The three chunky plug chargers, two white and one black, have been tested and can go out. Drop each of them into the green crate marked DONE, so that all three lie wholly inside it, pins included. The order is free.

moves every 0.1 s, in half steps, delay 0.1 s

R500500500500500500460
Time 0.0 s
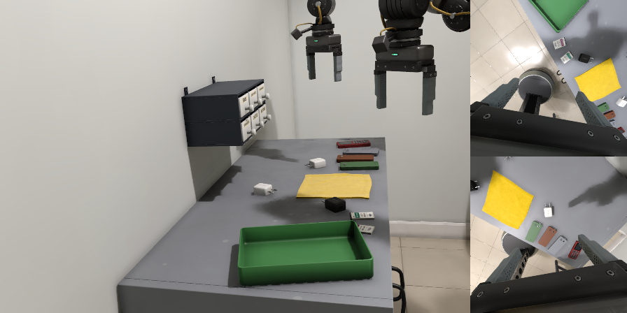C515 R560543608500600500453500588110e603452649 L579548492500600500453500588110e629472458

R500514500498502507460 L505500492500502500500
R500536500493504515460 L512500481500506500500e510484475
R500562500489504523469 L522498466500512500500e518470462
R501582502486504526500 L529498457500516500500e525462452
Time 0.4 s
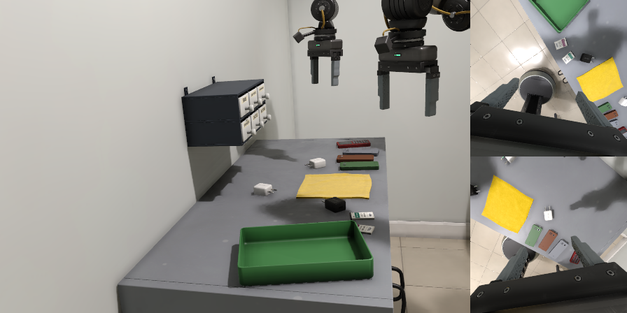C515 R560550608491599496454499589070e604460655 L581548488500600500457500590110e631469453

R501596504486504526500 L535498449500520500500e531460446
R501600502488506526500e518618555 L538500441500522500500e533466439
R499602498489506528500e518588536 L541500436500522500500
R501602496489504528500e516548522 L540500434502522499500
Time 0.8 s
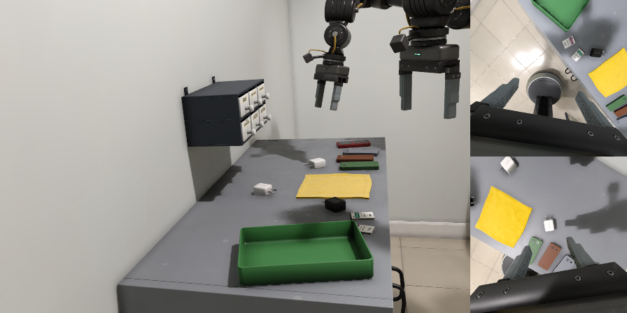C515 R560571609472595488458500591068e607483667 L589548477500600500471500596110e637463441

R501598497488504526500 L539500437502522499500
R501588504488506526500 L536500442499520498500
R500572506489506528500 L530500455499518498500
R498558507489506528500 L524498466500514500500
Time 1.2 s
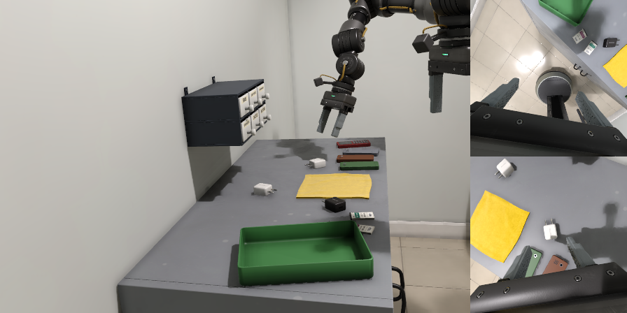C515 R560589608455587481461500592068e609489669 L596548465500600500485500599110e643462429

R498536507490504521500 L515498477500508500500
hold
R499500503499500504500
hold
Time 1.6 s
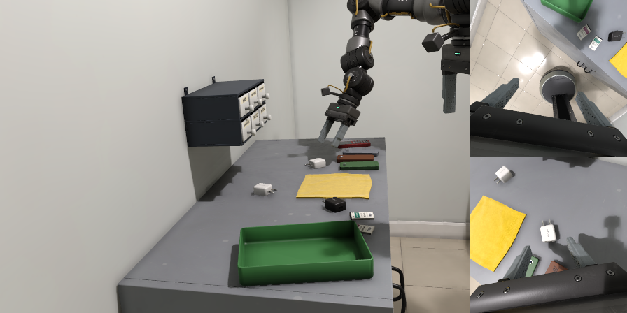C515 R560594609447582479463500593068e609491669 L598548462500600501489499599110e645461426

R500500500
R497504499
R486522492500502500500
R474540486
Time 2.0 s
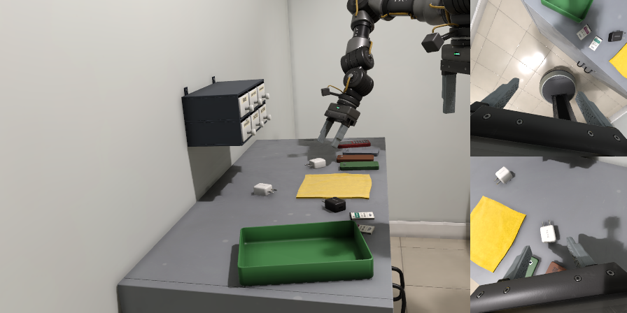C515 R558596608447582479463500593068e609494669 L598548462500600500488500599110e645461426

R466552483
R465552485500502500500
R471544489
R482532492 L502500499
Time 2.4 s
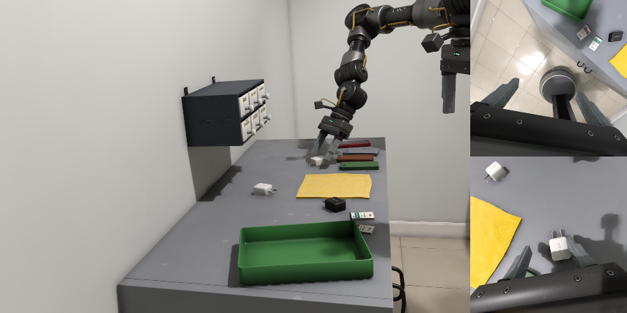C515 R552603605445581480464499593068e607507668 L598548462500600500488500599110e645461426

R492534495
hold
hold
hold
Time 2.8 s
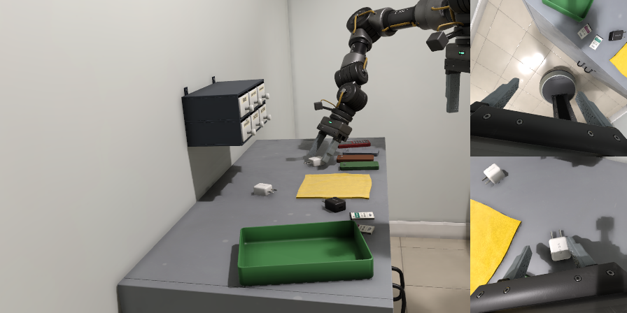C515 R551604605444581482465496594068e607509668 L599548462500600501488499599110e645461426

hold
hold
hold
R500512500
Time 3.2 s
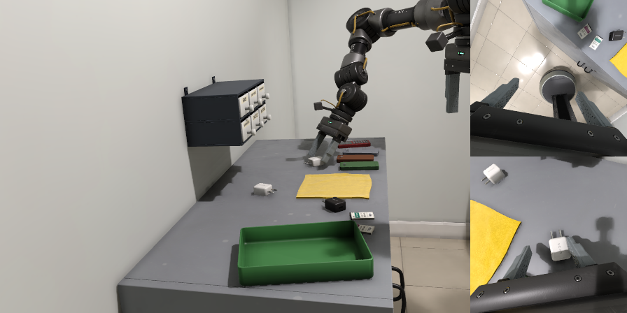C515 R551604605443581483465496594068e606509668 L599548462500600501488499599110e645461426

R501494504
R500492517493502494500
R500496528495506498500
R505508524
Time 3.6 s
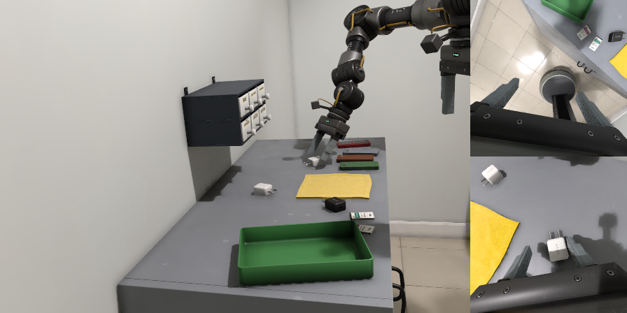C515 R551603608446582481466499594068e607505668 L598548463500600500488500599110e645461426

R502516512
R499524503
R496522499
R497512499
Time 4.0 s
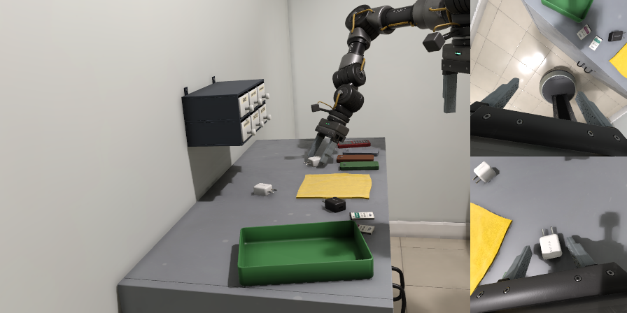C515 R551607609446582481467500594068e607507668 L598548463500600500488500599110e645461426

R500504500
hold
hold
hold
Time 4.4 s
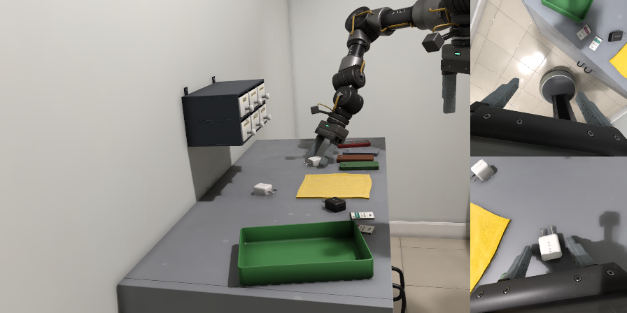C515 R551607610446582481467500594068e607507668 L598548462500600500488500599110e645461426

R500500500500500500460
R500500500500500500460
R502500499500500500460
R502500499500500500460
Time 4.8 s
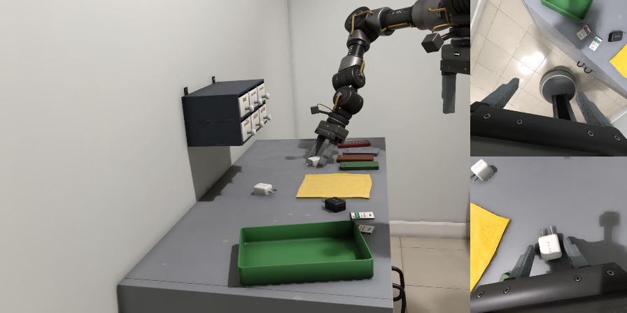C515 R551608610446582481467500594041e607507668 L598548463500600500488500599110e645461426

R500500500500500500460
hold
hold
hold
hold
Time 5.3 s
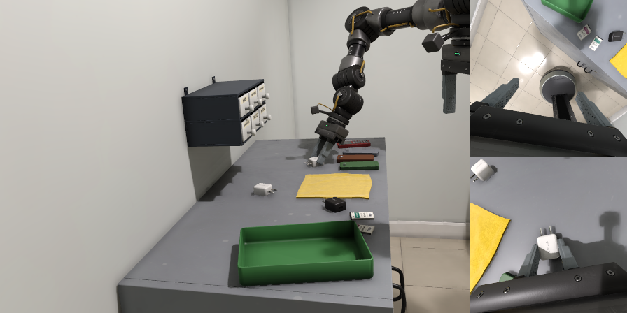C515 R551608610446582481467500594035e607507668 L598548462500600500488500599110e645461426

hold
R499474498
R500448494
R497426474500498500500
R493422447500496500500
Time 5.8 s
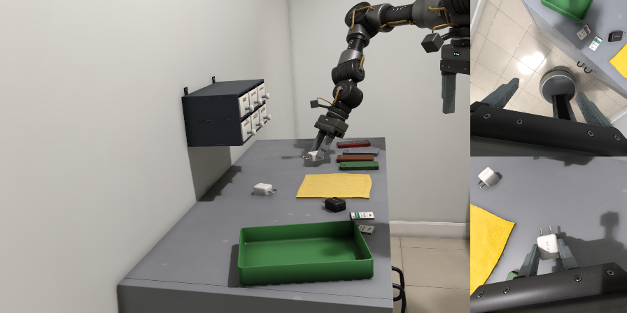C515 R551599607446582480466500594035e607502668 L598548463500600500488500599110e645461426

R488442419500494500500
R483470400499494498500
R478490389500494500500
R478498389502494499500
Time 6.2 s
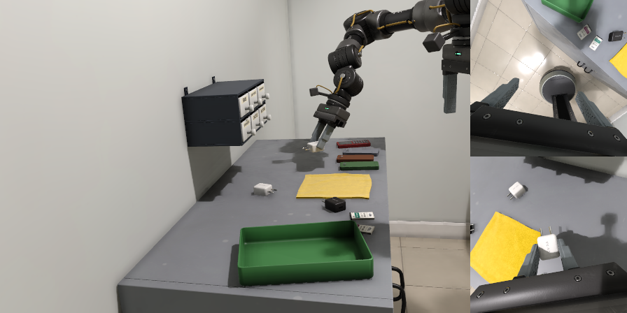C515 R547591589447582478462501593035e601517663 L598548463500600500488500599110e645461426

R480500386502494499500e430604407
R481498385500494500500
R481498385501494502500e431558393
R484500387500494500500e431530393
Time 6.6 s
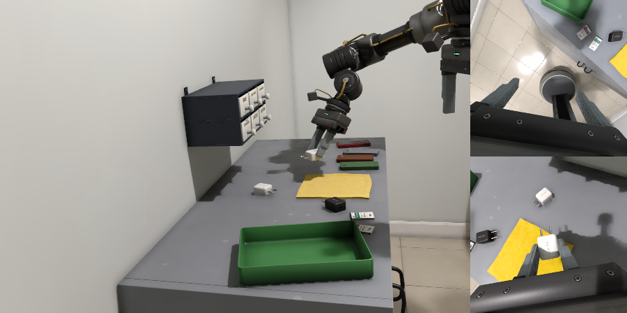C515 R543590562448582475458500591035e588534643 L598548462500600500488500599110e645461426

R482500387500494500500e437520391
R480500388500494500500e449522389
R482500387500494500500
R482498387500496500500
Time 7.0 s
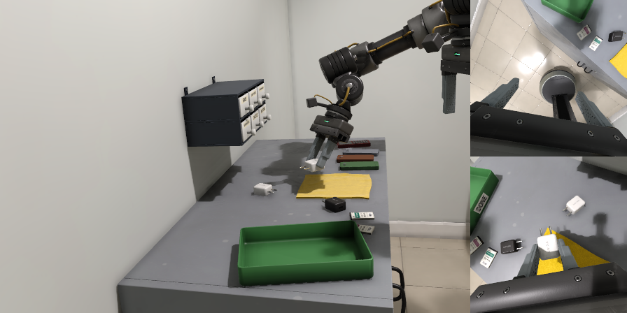C515 R539591539449582474454500589035e576539621 L598548462500600500488500599110e645461426

R483500389500496500500
R482498387500494500500
R482498387501494502500
R483498389501494502500
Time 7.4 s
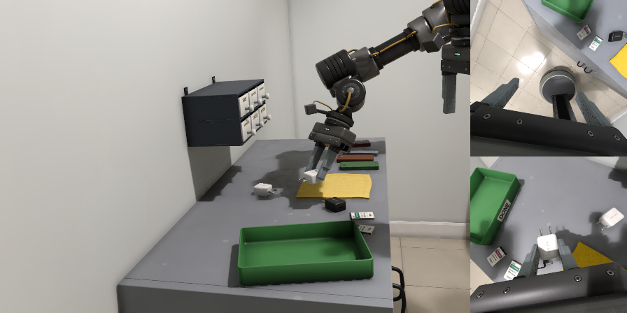C515 R535591518450582472451500587035e571541598 L598548462500600500488500599110e645461426

R483500389500494500500
R483500389498494501500
R483498389498494501500
R481498390498494501500e502480408
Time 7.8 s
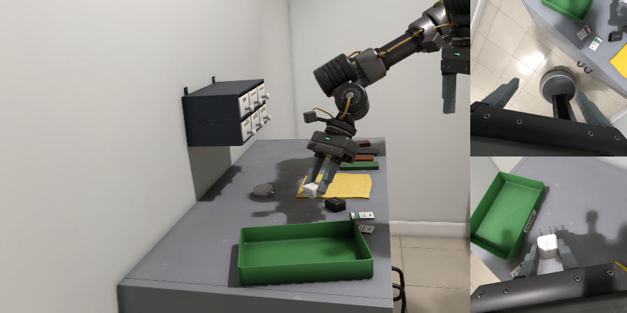C515 R531591495452582470447500585035e571541578 L598548462500600500488500599110e645461426

R480498388498494501500
R480500388498494501500
R482500387498494501500
R481502390499494503500
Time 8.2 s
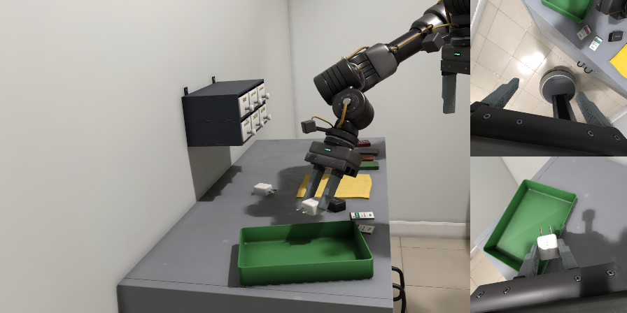C515 R527591472453582468444500583035e573535556 L598548462500600500488500599110e645461426

R484518397501494502500
R483534408498494501500
R489552436498496501500
R491562465
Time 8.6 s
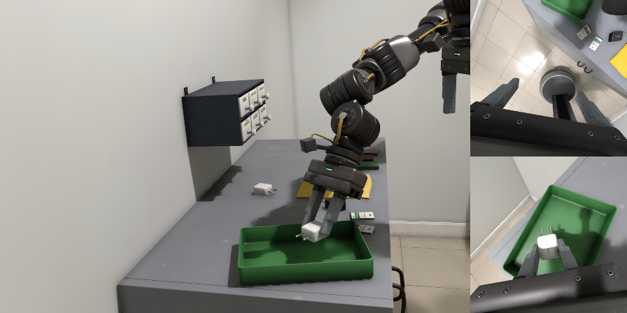C515 R524597453454582466441500580035e584530534 L598548462500600500488500599110e645461426

R495560487
R497544499e531516474
R497524503
hold
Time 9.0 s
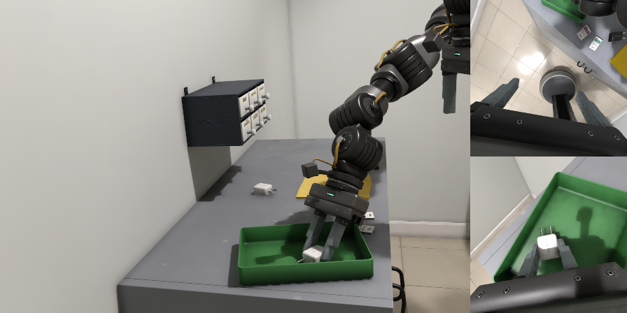C515 R524606451454582466441500580035e591532526 L598548462500600500488500599110e645461426

hold
hold
hold
R501500502500498500515
hold
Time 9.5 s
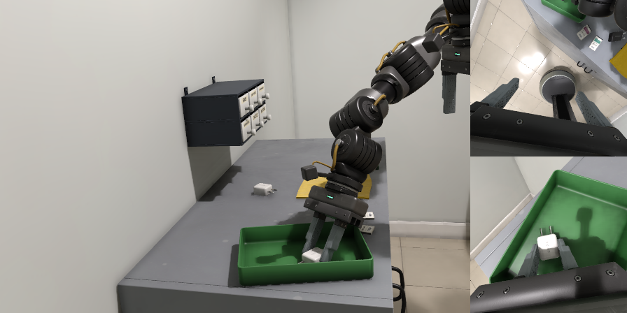C515 R524606452454582466440500580038e591532526 L598548462500600500488500599110e645461426

hold
hold
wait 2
R500474500
R498446507500504500500
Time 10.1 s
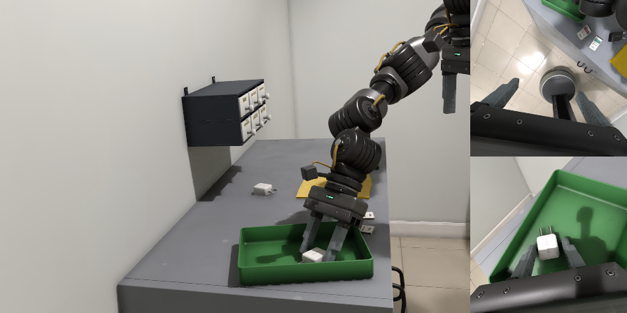C515 R524606452454582466440500580050e590532528 L598548462500600500488500599110e645461426

R494430536499516498500
R491434567501528496518
R483454598501536496500
R480478614501540497500
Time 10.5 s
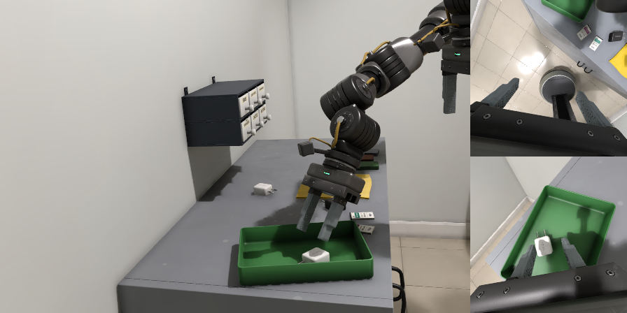C515 R523593460451583472451501587059e579533543 L598548462500600500488500599110e645461426

R482498624501542496500e473530578
R482504624501540496500
R482504624501540496500
R483506623501542496500
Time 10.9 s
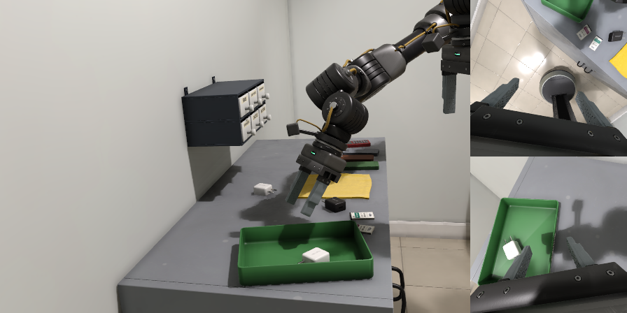C515 R519592485447584486477502597068e575540558 L598548462500600500488500599110e645461426

R485504621501542496500
R484506619502540495500e496516542
R485504599501534497500e500514530
R490502578501526497500e519542512
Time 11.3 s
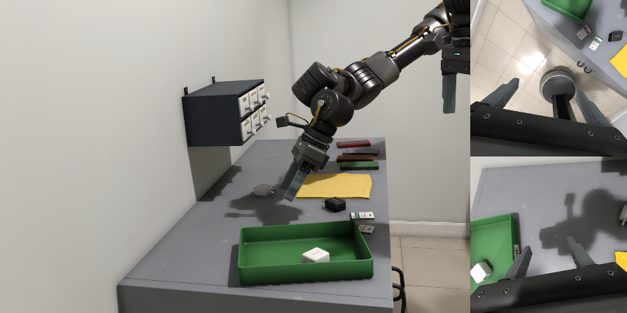C515 R515593509448585501505502600068e574544567 L598548462500600500488500599110e645461426

R492502567501524497500e539566496
R493506575501526496500e545568494
R491506597502532495500e543564501
R489508615503538497500e539556513
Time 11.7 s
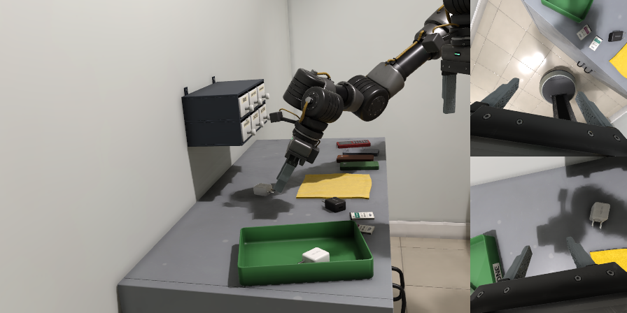C515 R513593524451587509523503597068e582557567 L598548462500600500488500599110e645461426

R490508617503540497500e530546525
R492506605501542496500e521532533
R495504585501542496500e511520530
R498502558501536497500e504508522
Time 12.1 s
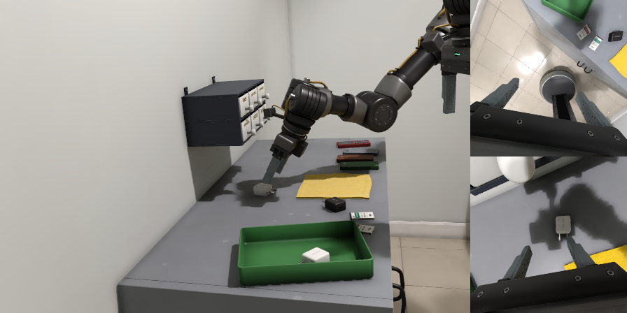C515 R511594548459588524552501585068e587564573 L598548463500600500488500599110e645461426

R500500530
R499500509502506499500
hold
R500500500 L500500500
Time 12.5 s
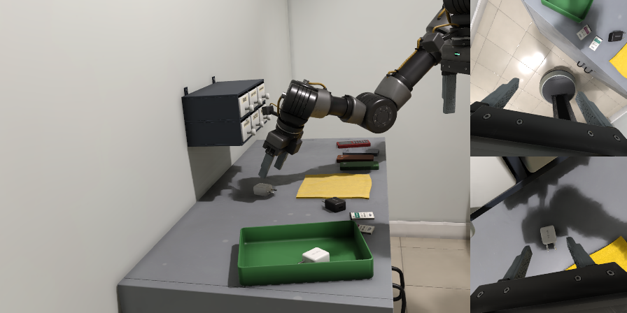C515 R511594552462588528560500580068e587564574 L598548462500600500488500599110e645461426

hold
R495516504
R486534509
R478548516
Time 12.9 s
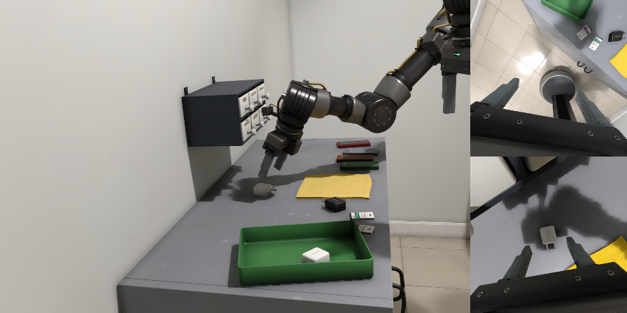C515 R510596553462588528560500580068e585563577 L598548462500600500488500599110e645461426

R476552517
R480546516
R485536512
R492520507498500501500
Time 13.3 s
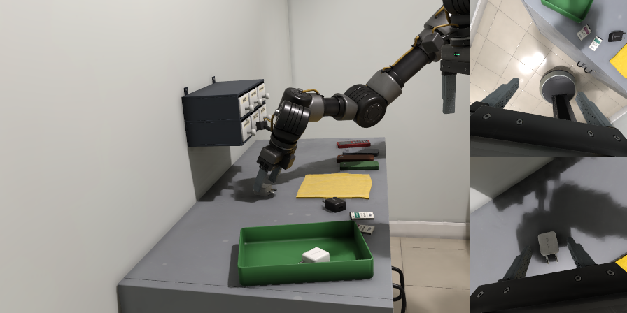C515 R506606556463588529560499580068e582559584 L598548463500600500488500599110e645461426

hold
hold
hold
R502500499500500500460
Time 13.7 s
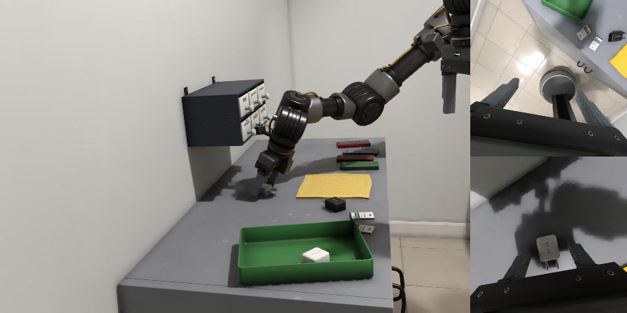C515 R505608557462588528560500580068e582559585 L598548462500600500488500599110e645461426

R502500499500500500460
R500500500500500500460
R500500500500500500460
R500500500500500500463
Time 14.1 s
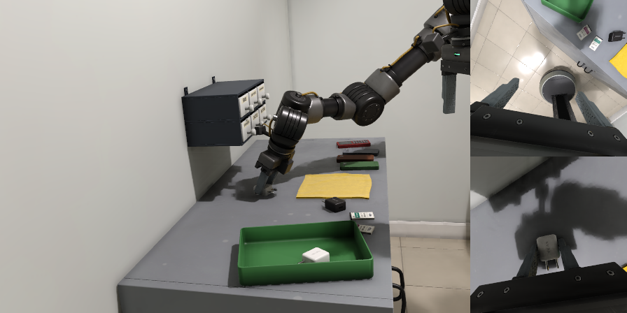C515 R505608557462588528560500580035e582559585 L598548462500600500488500599110e645461426

hold
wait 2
R506476493
R510450486500496500500
R514430469501484502500
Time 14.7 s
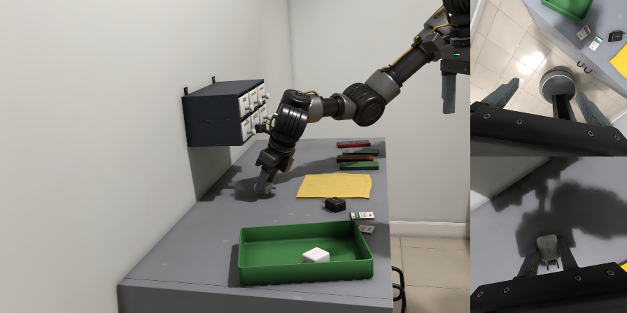C515 R506603555462588527559500581035e583560583 L598548463500600500488500599110e645461426

R514428452502470506500
R512442428500464506500
R507462410500462506500
R503480399500462506500
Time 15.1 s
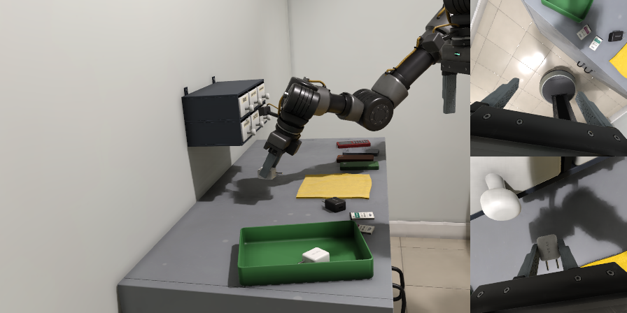C515 R508591539452586516535502594035e585562574 L598548462500600500488500599110e645461426

R500492396500462506500
R500496396500462506500
R502498395499460504500
R503500392498460505500
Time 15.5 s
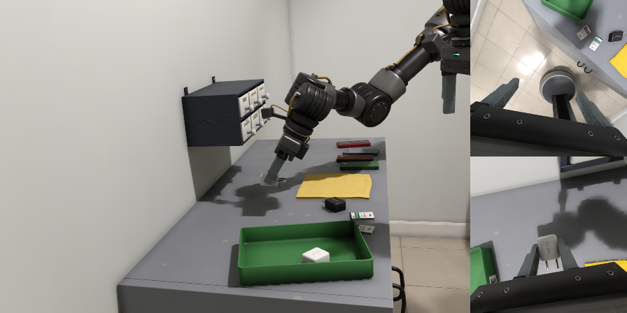C515 R508591520447584505512502599035e581556571 L598548462500600500488500599110e645461426

R501498393498462505500
R501498393498460507500
R504496394498460507500
R506498394498460505500
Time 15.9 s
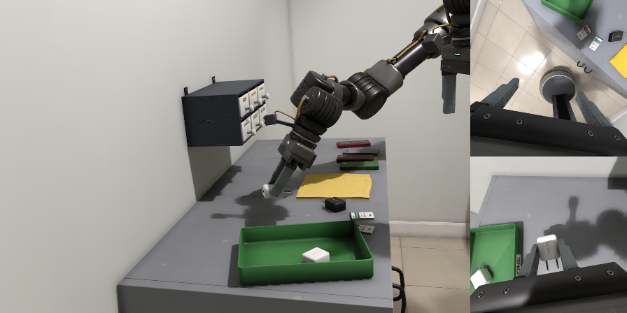C515 R509590498444582489484502599035e578549565 L598548462500600500488500599110e645461426

R506498394498462505500
R503498392498462507500e496460448
R504504394498462507500e500458442
R504518401498460507500
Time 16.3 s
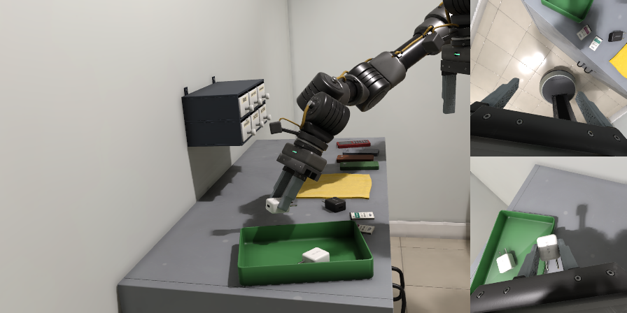C515 R510591476446580474458501591035e577541554 L598548462500600500488500599110e645461426

R505538415498462505500
R504552441499470504500
R503560467499478504500
R502552487499488503500
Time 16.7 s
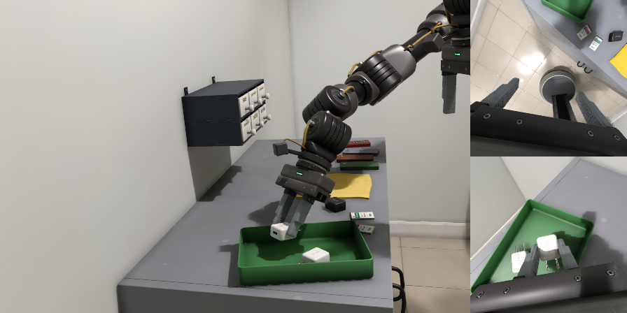C515 R511602463451578462438499579035e581538543 L598548462500600500488500599110e645461426

R499540498
R498520501
hold
hold
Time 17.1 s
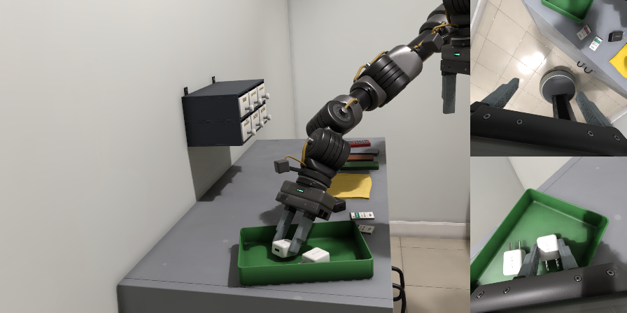C515 R510606463451578461438500578035e583538539 L598548462500600500488500599110e645461426

hold
R501500502500500500515
hold
hold
R500500500
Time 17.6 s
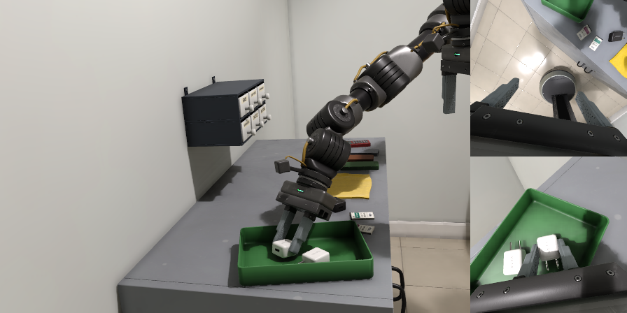C515 R510606463451578461438500578044e583538540 L598548462500600500488500599110e645461426

hold
hold
hold
R501474502
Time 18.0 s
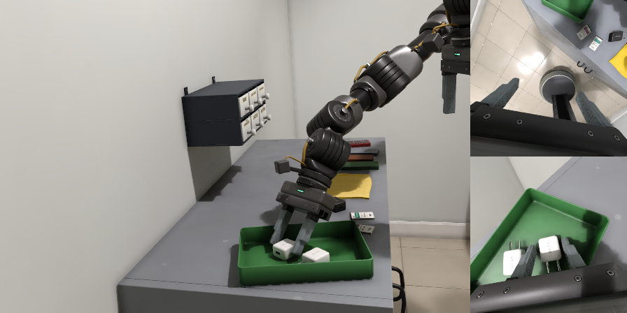C515 R510606463451578461438500578050e583538540 L598548462500600500488500599110e645461426

R501450504500498500500
R508436516502488499500
R519440529504474499518
R528456547506466498500
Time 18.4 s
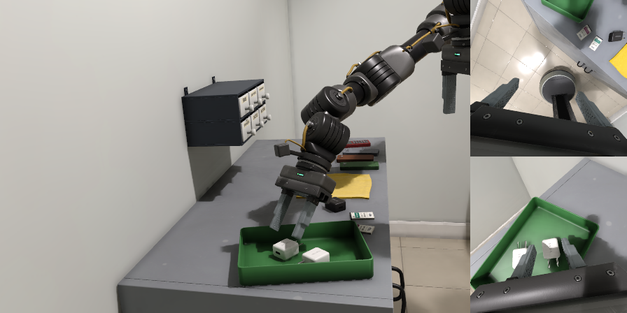C515 R512595466454578458431499573052e577538550 L598548462500600501488499599110e645461426

R534476558506462498500
R537492565506462498500e473506584
R537500567506460498500e479506582
R540504568508460497500
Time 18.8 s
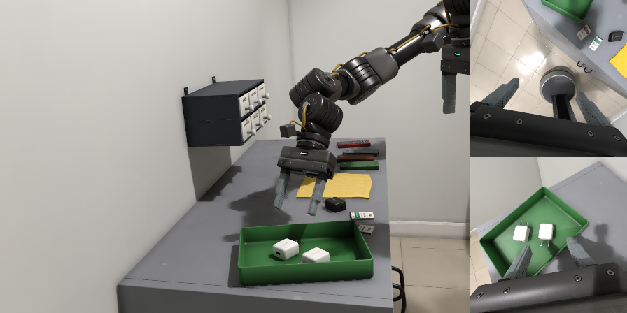C515 R519591478466580451415496552068e572540567 L598548462500600500488500599110e645461426

R540506568507460495500
R539506567505462496500
R540508568506460498500
R540506568506460498500
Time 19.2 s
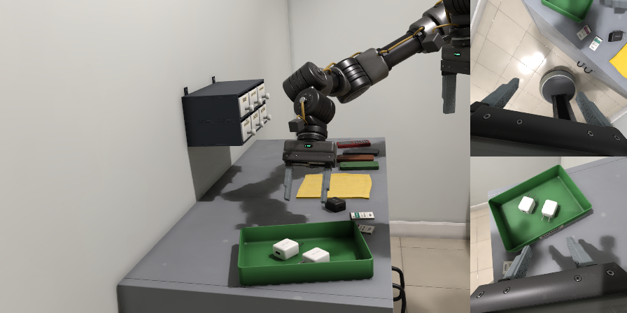C515 R527592492481583447404496527068e571541581 L598548462500600500488500599110e645461426

R541506570507460495500
R543506570507460495500e495486555
R540506568506462498500e493478556
R540506568506462498500e492472554
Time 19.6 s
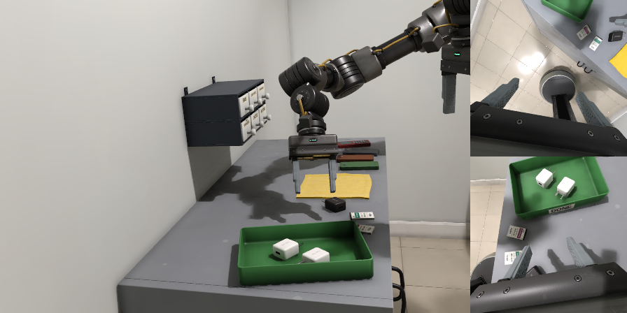C515 R535593506497585448400496500068e569539593 L598548462500600500488500599110e645461426

R537504565506460498500e489462547
R534504558507460495500e489460534
R529504551507462495500e489460521
R526504542506462498500e486460509
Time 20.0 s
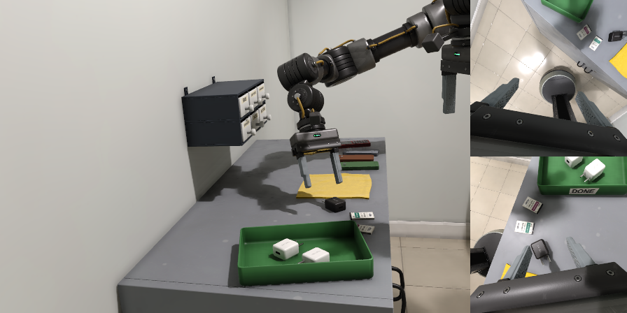C515 R542594518512587453404499473068e567531601 L598548463500600500488500599110e645461426

R519500534506464498500e489462500
R511500519504476499500e491474493
Re496490495
hold
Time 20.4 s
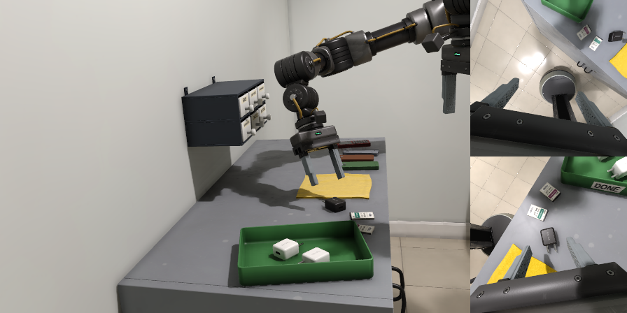C515 R545594523520588458410500456068e566526601 L598548462500600500488500599110e645461426

hold
hold
R505520492e500502494
R509540484e499506485
R511552479
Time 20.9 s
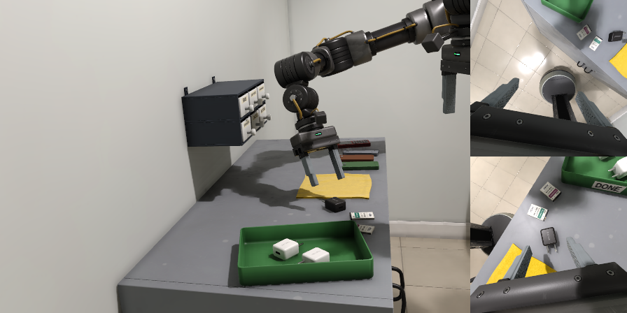C515 R546597522521588458410500456068e566526599 L598548463500600500488500599110e645461426

R509552478
R510544479
R507532485
R504516494
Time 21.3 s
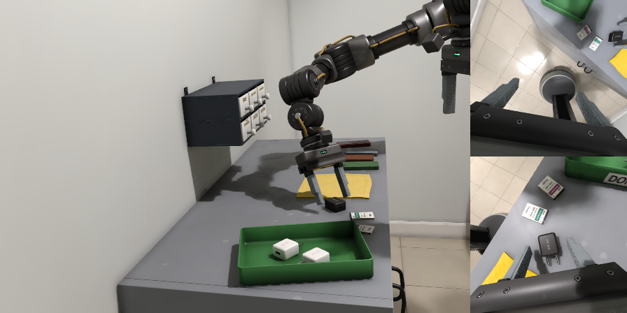C515 R547607517521588458410500456068e567531595 L598548462500600500488500599110e645461426

R504506499
hold
R500500500
hold
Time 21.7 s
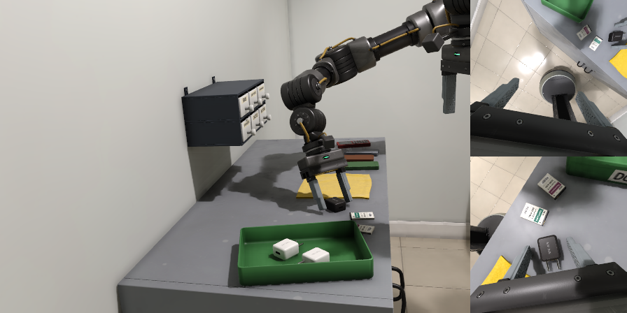C515 R548608517520588458410500456068e567532595 L598548462500600500488500599110e645461426

R500500500500500500460
R500500500500500500460
R500500500500500500460
R500500500500500500460
R502500499500500500460
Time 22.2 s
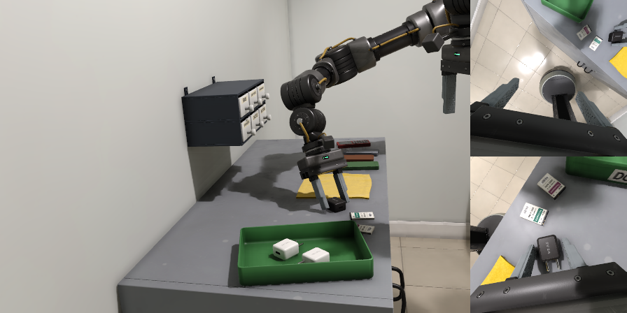C515 R548608517520588458410500456035e567532595 L598548462500600500488500599110e645461426

R502500499500500500463
hold
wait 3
R499474498
R499448496500504500500
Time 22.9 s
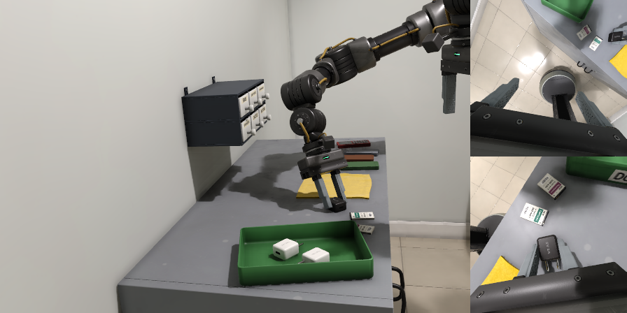C515 R548608517521588458410500456035e567531595 L598548462500600500488500599110e645461426

R494430483500518500500
R492430467500532500500
R488444445500538500500
R484464427500538500500
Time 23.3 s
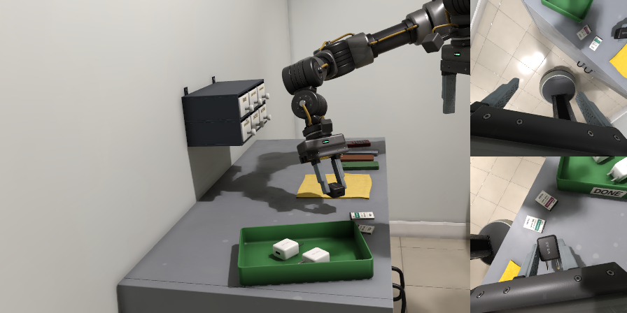C515 R546593511512588455403500474035e566527595 L598548463500600500488500599110e645461426

R480482416500538500500
R479492414500540500500
R481498413500540500500
R482498415499540503500
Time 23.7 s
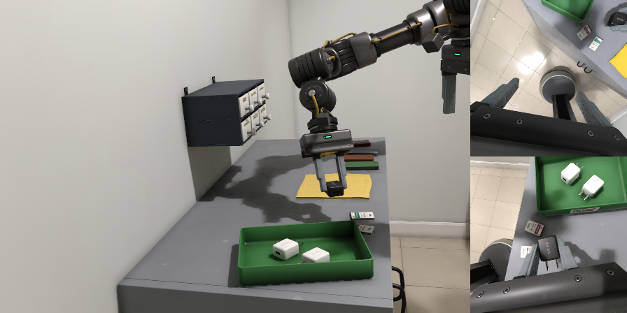C515 R542591493500589453400501502035e565528581 L598548462500600500488500599110e645461426

R482498415499540503500
R480500418500540500500
R480504416500540500500
R480508418501540502500
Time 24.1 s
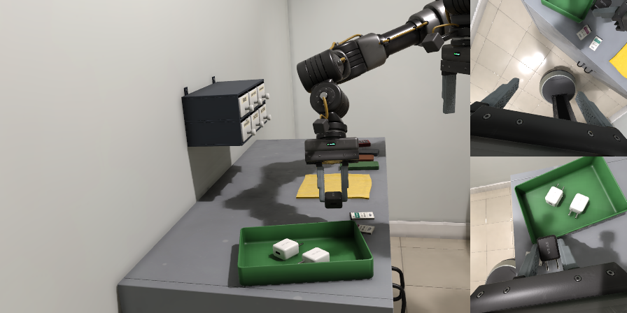C515 R538591476487588455405501530035e568528564 L598548462500600500488500599110e645461426

R483522423501540502500
R485538435501540502500
R489554457501532502500
R492560477499524503500
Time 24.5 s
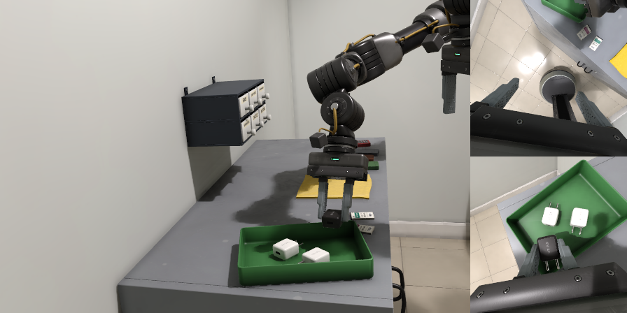C515 R535597463476589460415500552035e576529546 L598548462500600500488500599110e645461426

R495554493
R498542501
R499522503500500500500
hold
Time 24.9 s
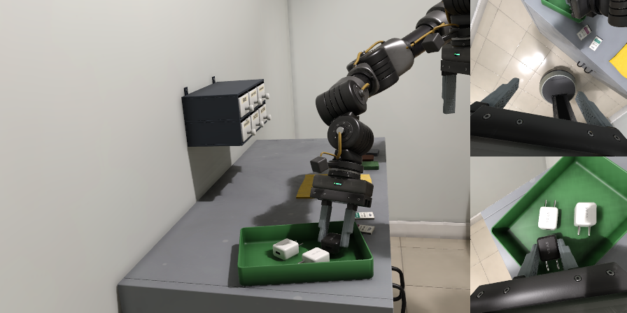C515 R534606461472588462419500558035e579533543 L598548463500600500488500599110e645461426

hold
hold
R500500500
hold
hold
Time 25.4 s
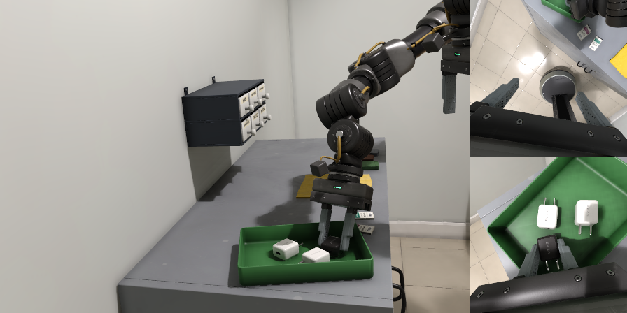C515 R534607461473588462419500559035e579533543 L598548462500600500488500599110e645461426

R500500500500500500515
hold
hold
hold
hold
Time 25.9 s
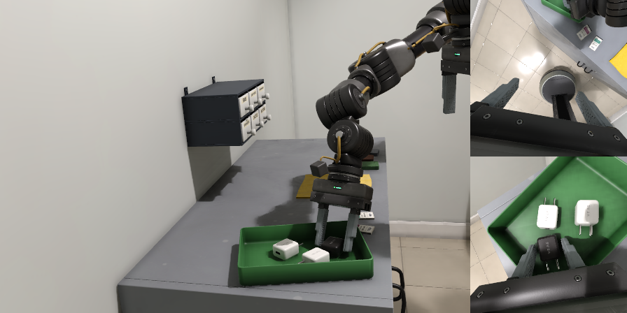C515 R534607461473588462419500559050e579533543 L598548462500600500488500599110e645461426

hold
R503488501
R504468505
R508442510e477474523
R513422517e471466532
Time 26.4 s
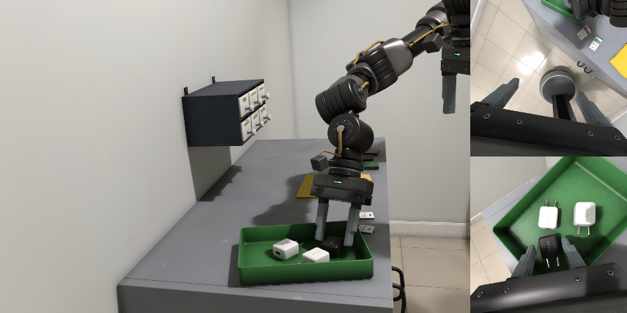C515 R535601462473588462419500559050e577531546 L598548462500600500488500599110e645461426

R516414520500500500518e471464532
R516418522
R515426518
R514442514
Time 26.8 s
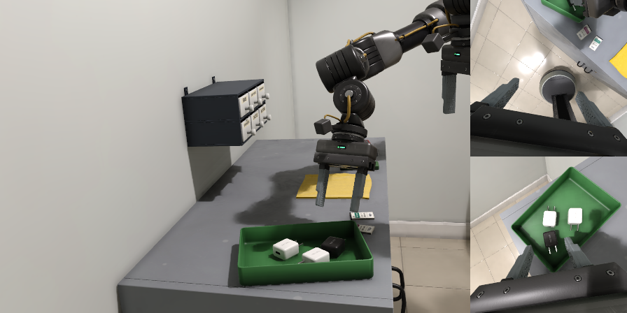C515 R538584466472588462419500559068e571525552 L598548462500600500488500599110e645461426

R510462511
hold
hold
hold
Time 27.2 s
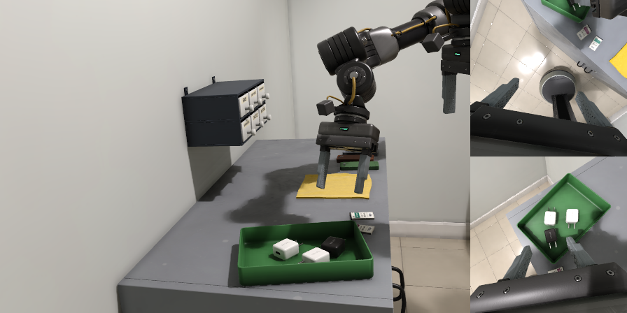C515 R539580468473588462419500559068e570523553 L598548462500600500488500599110e645461426

hold
hold
hold
hold
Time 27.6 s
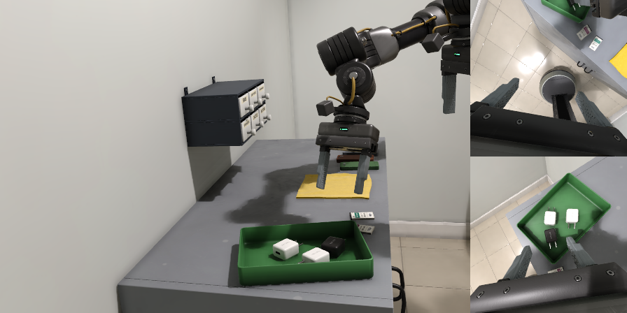C515 R539580468473588462419500559068e570523553 L598548462500600500488500599110e645461426

hold
hold
hold
hold
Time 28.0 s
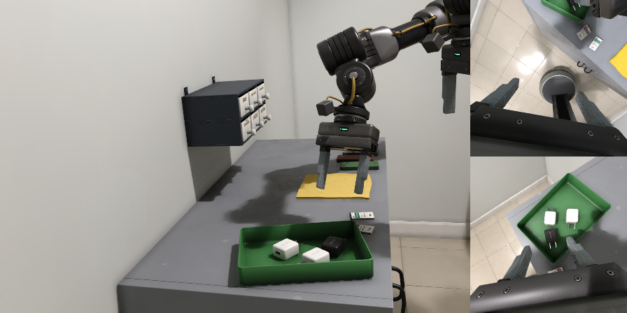C515 R539580468473588462419500559068e570523553 L598548462500600500488500599110e645461426

done
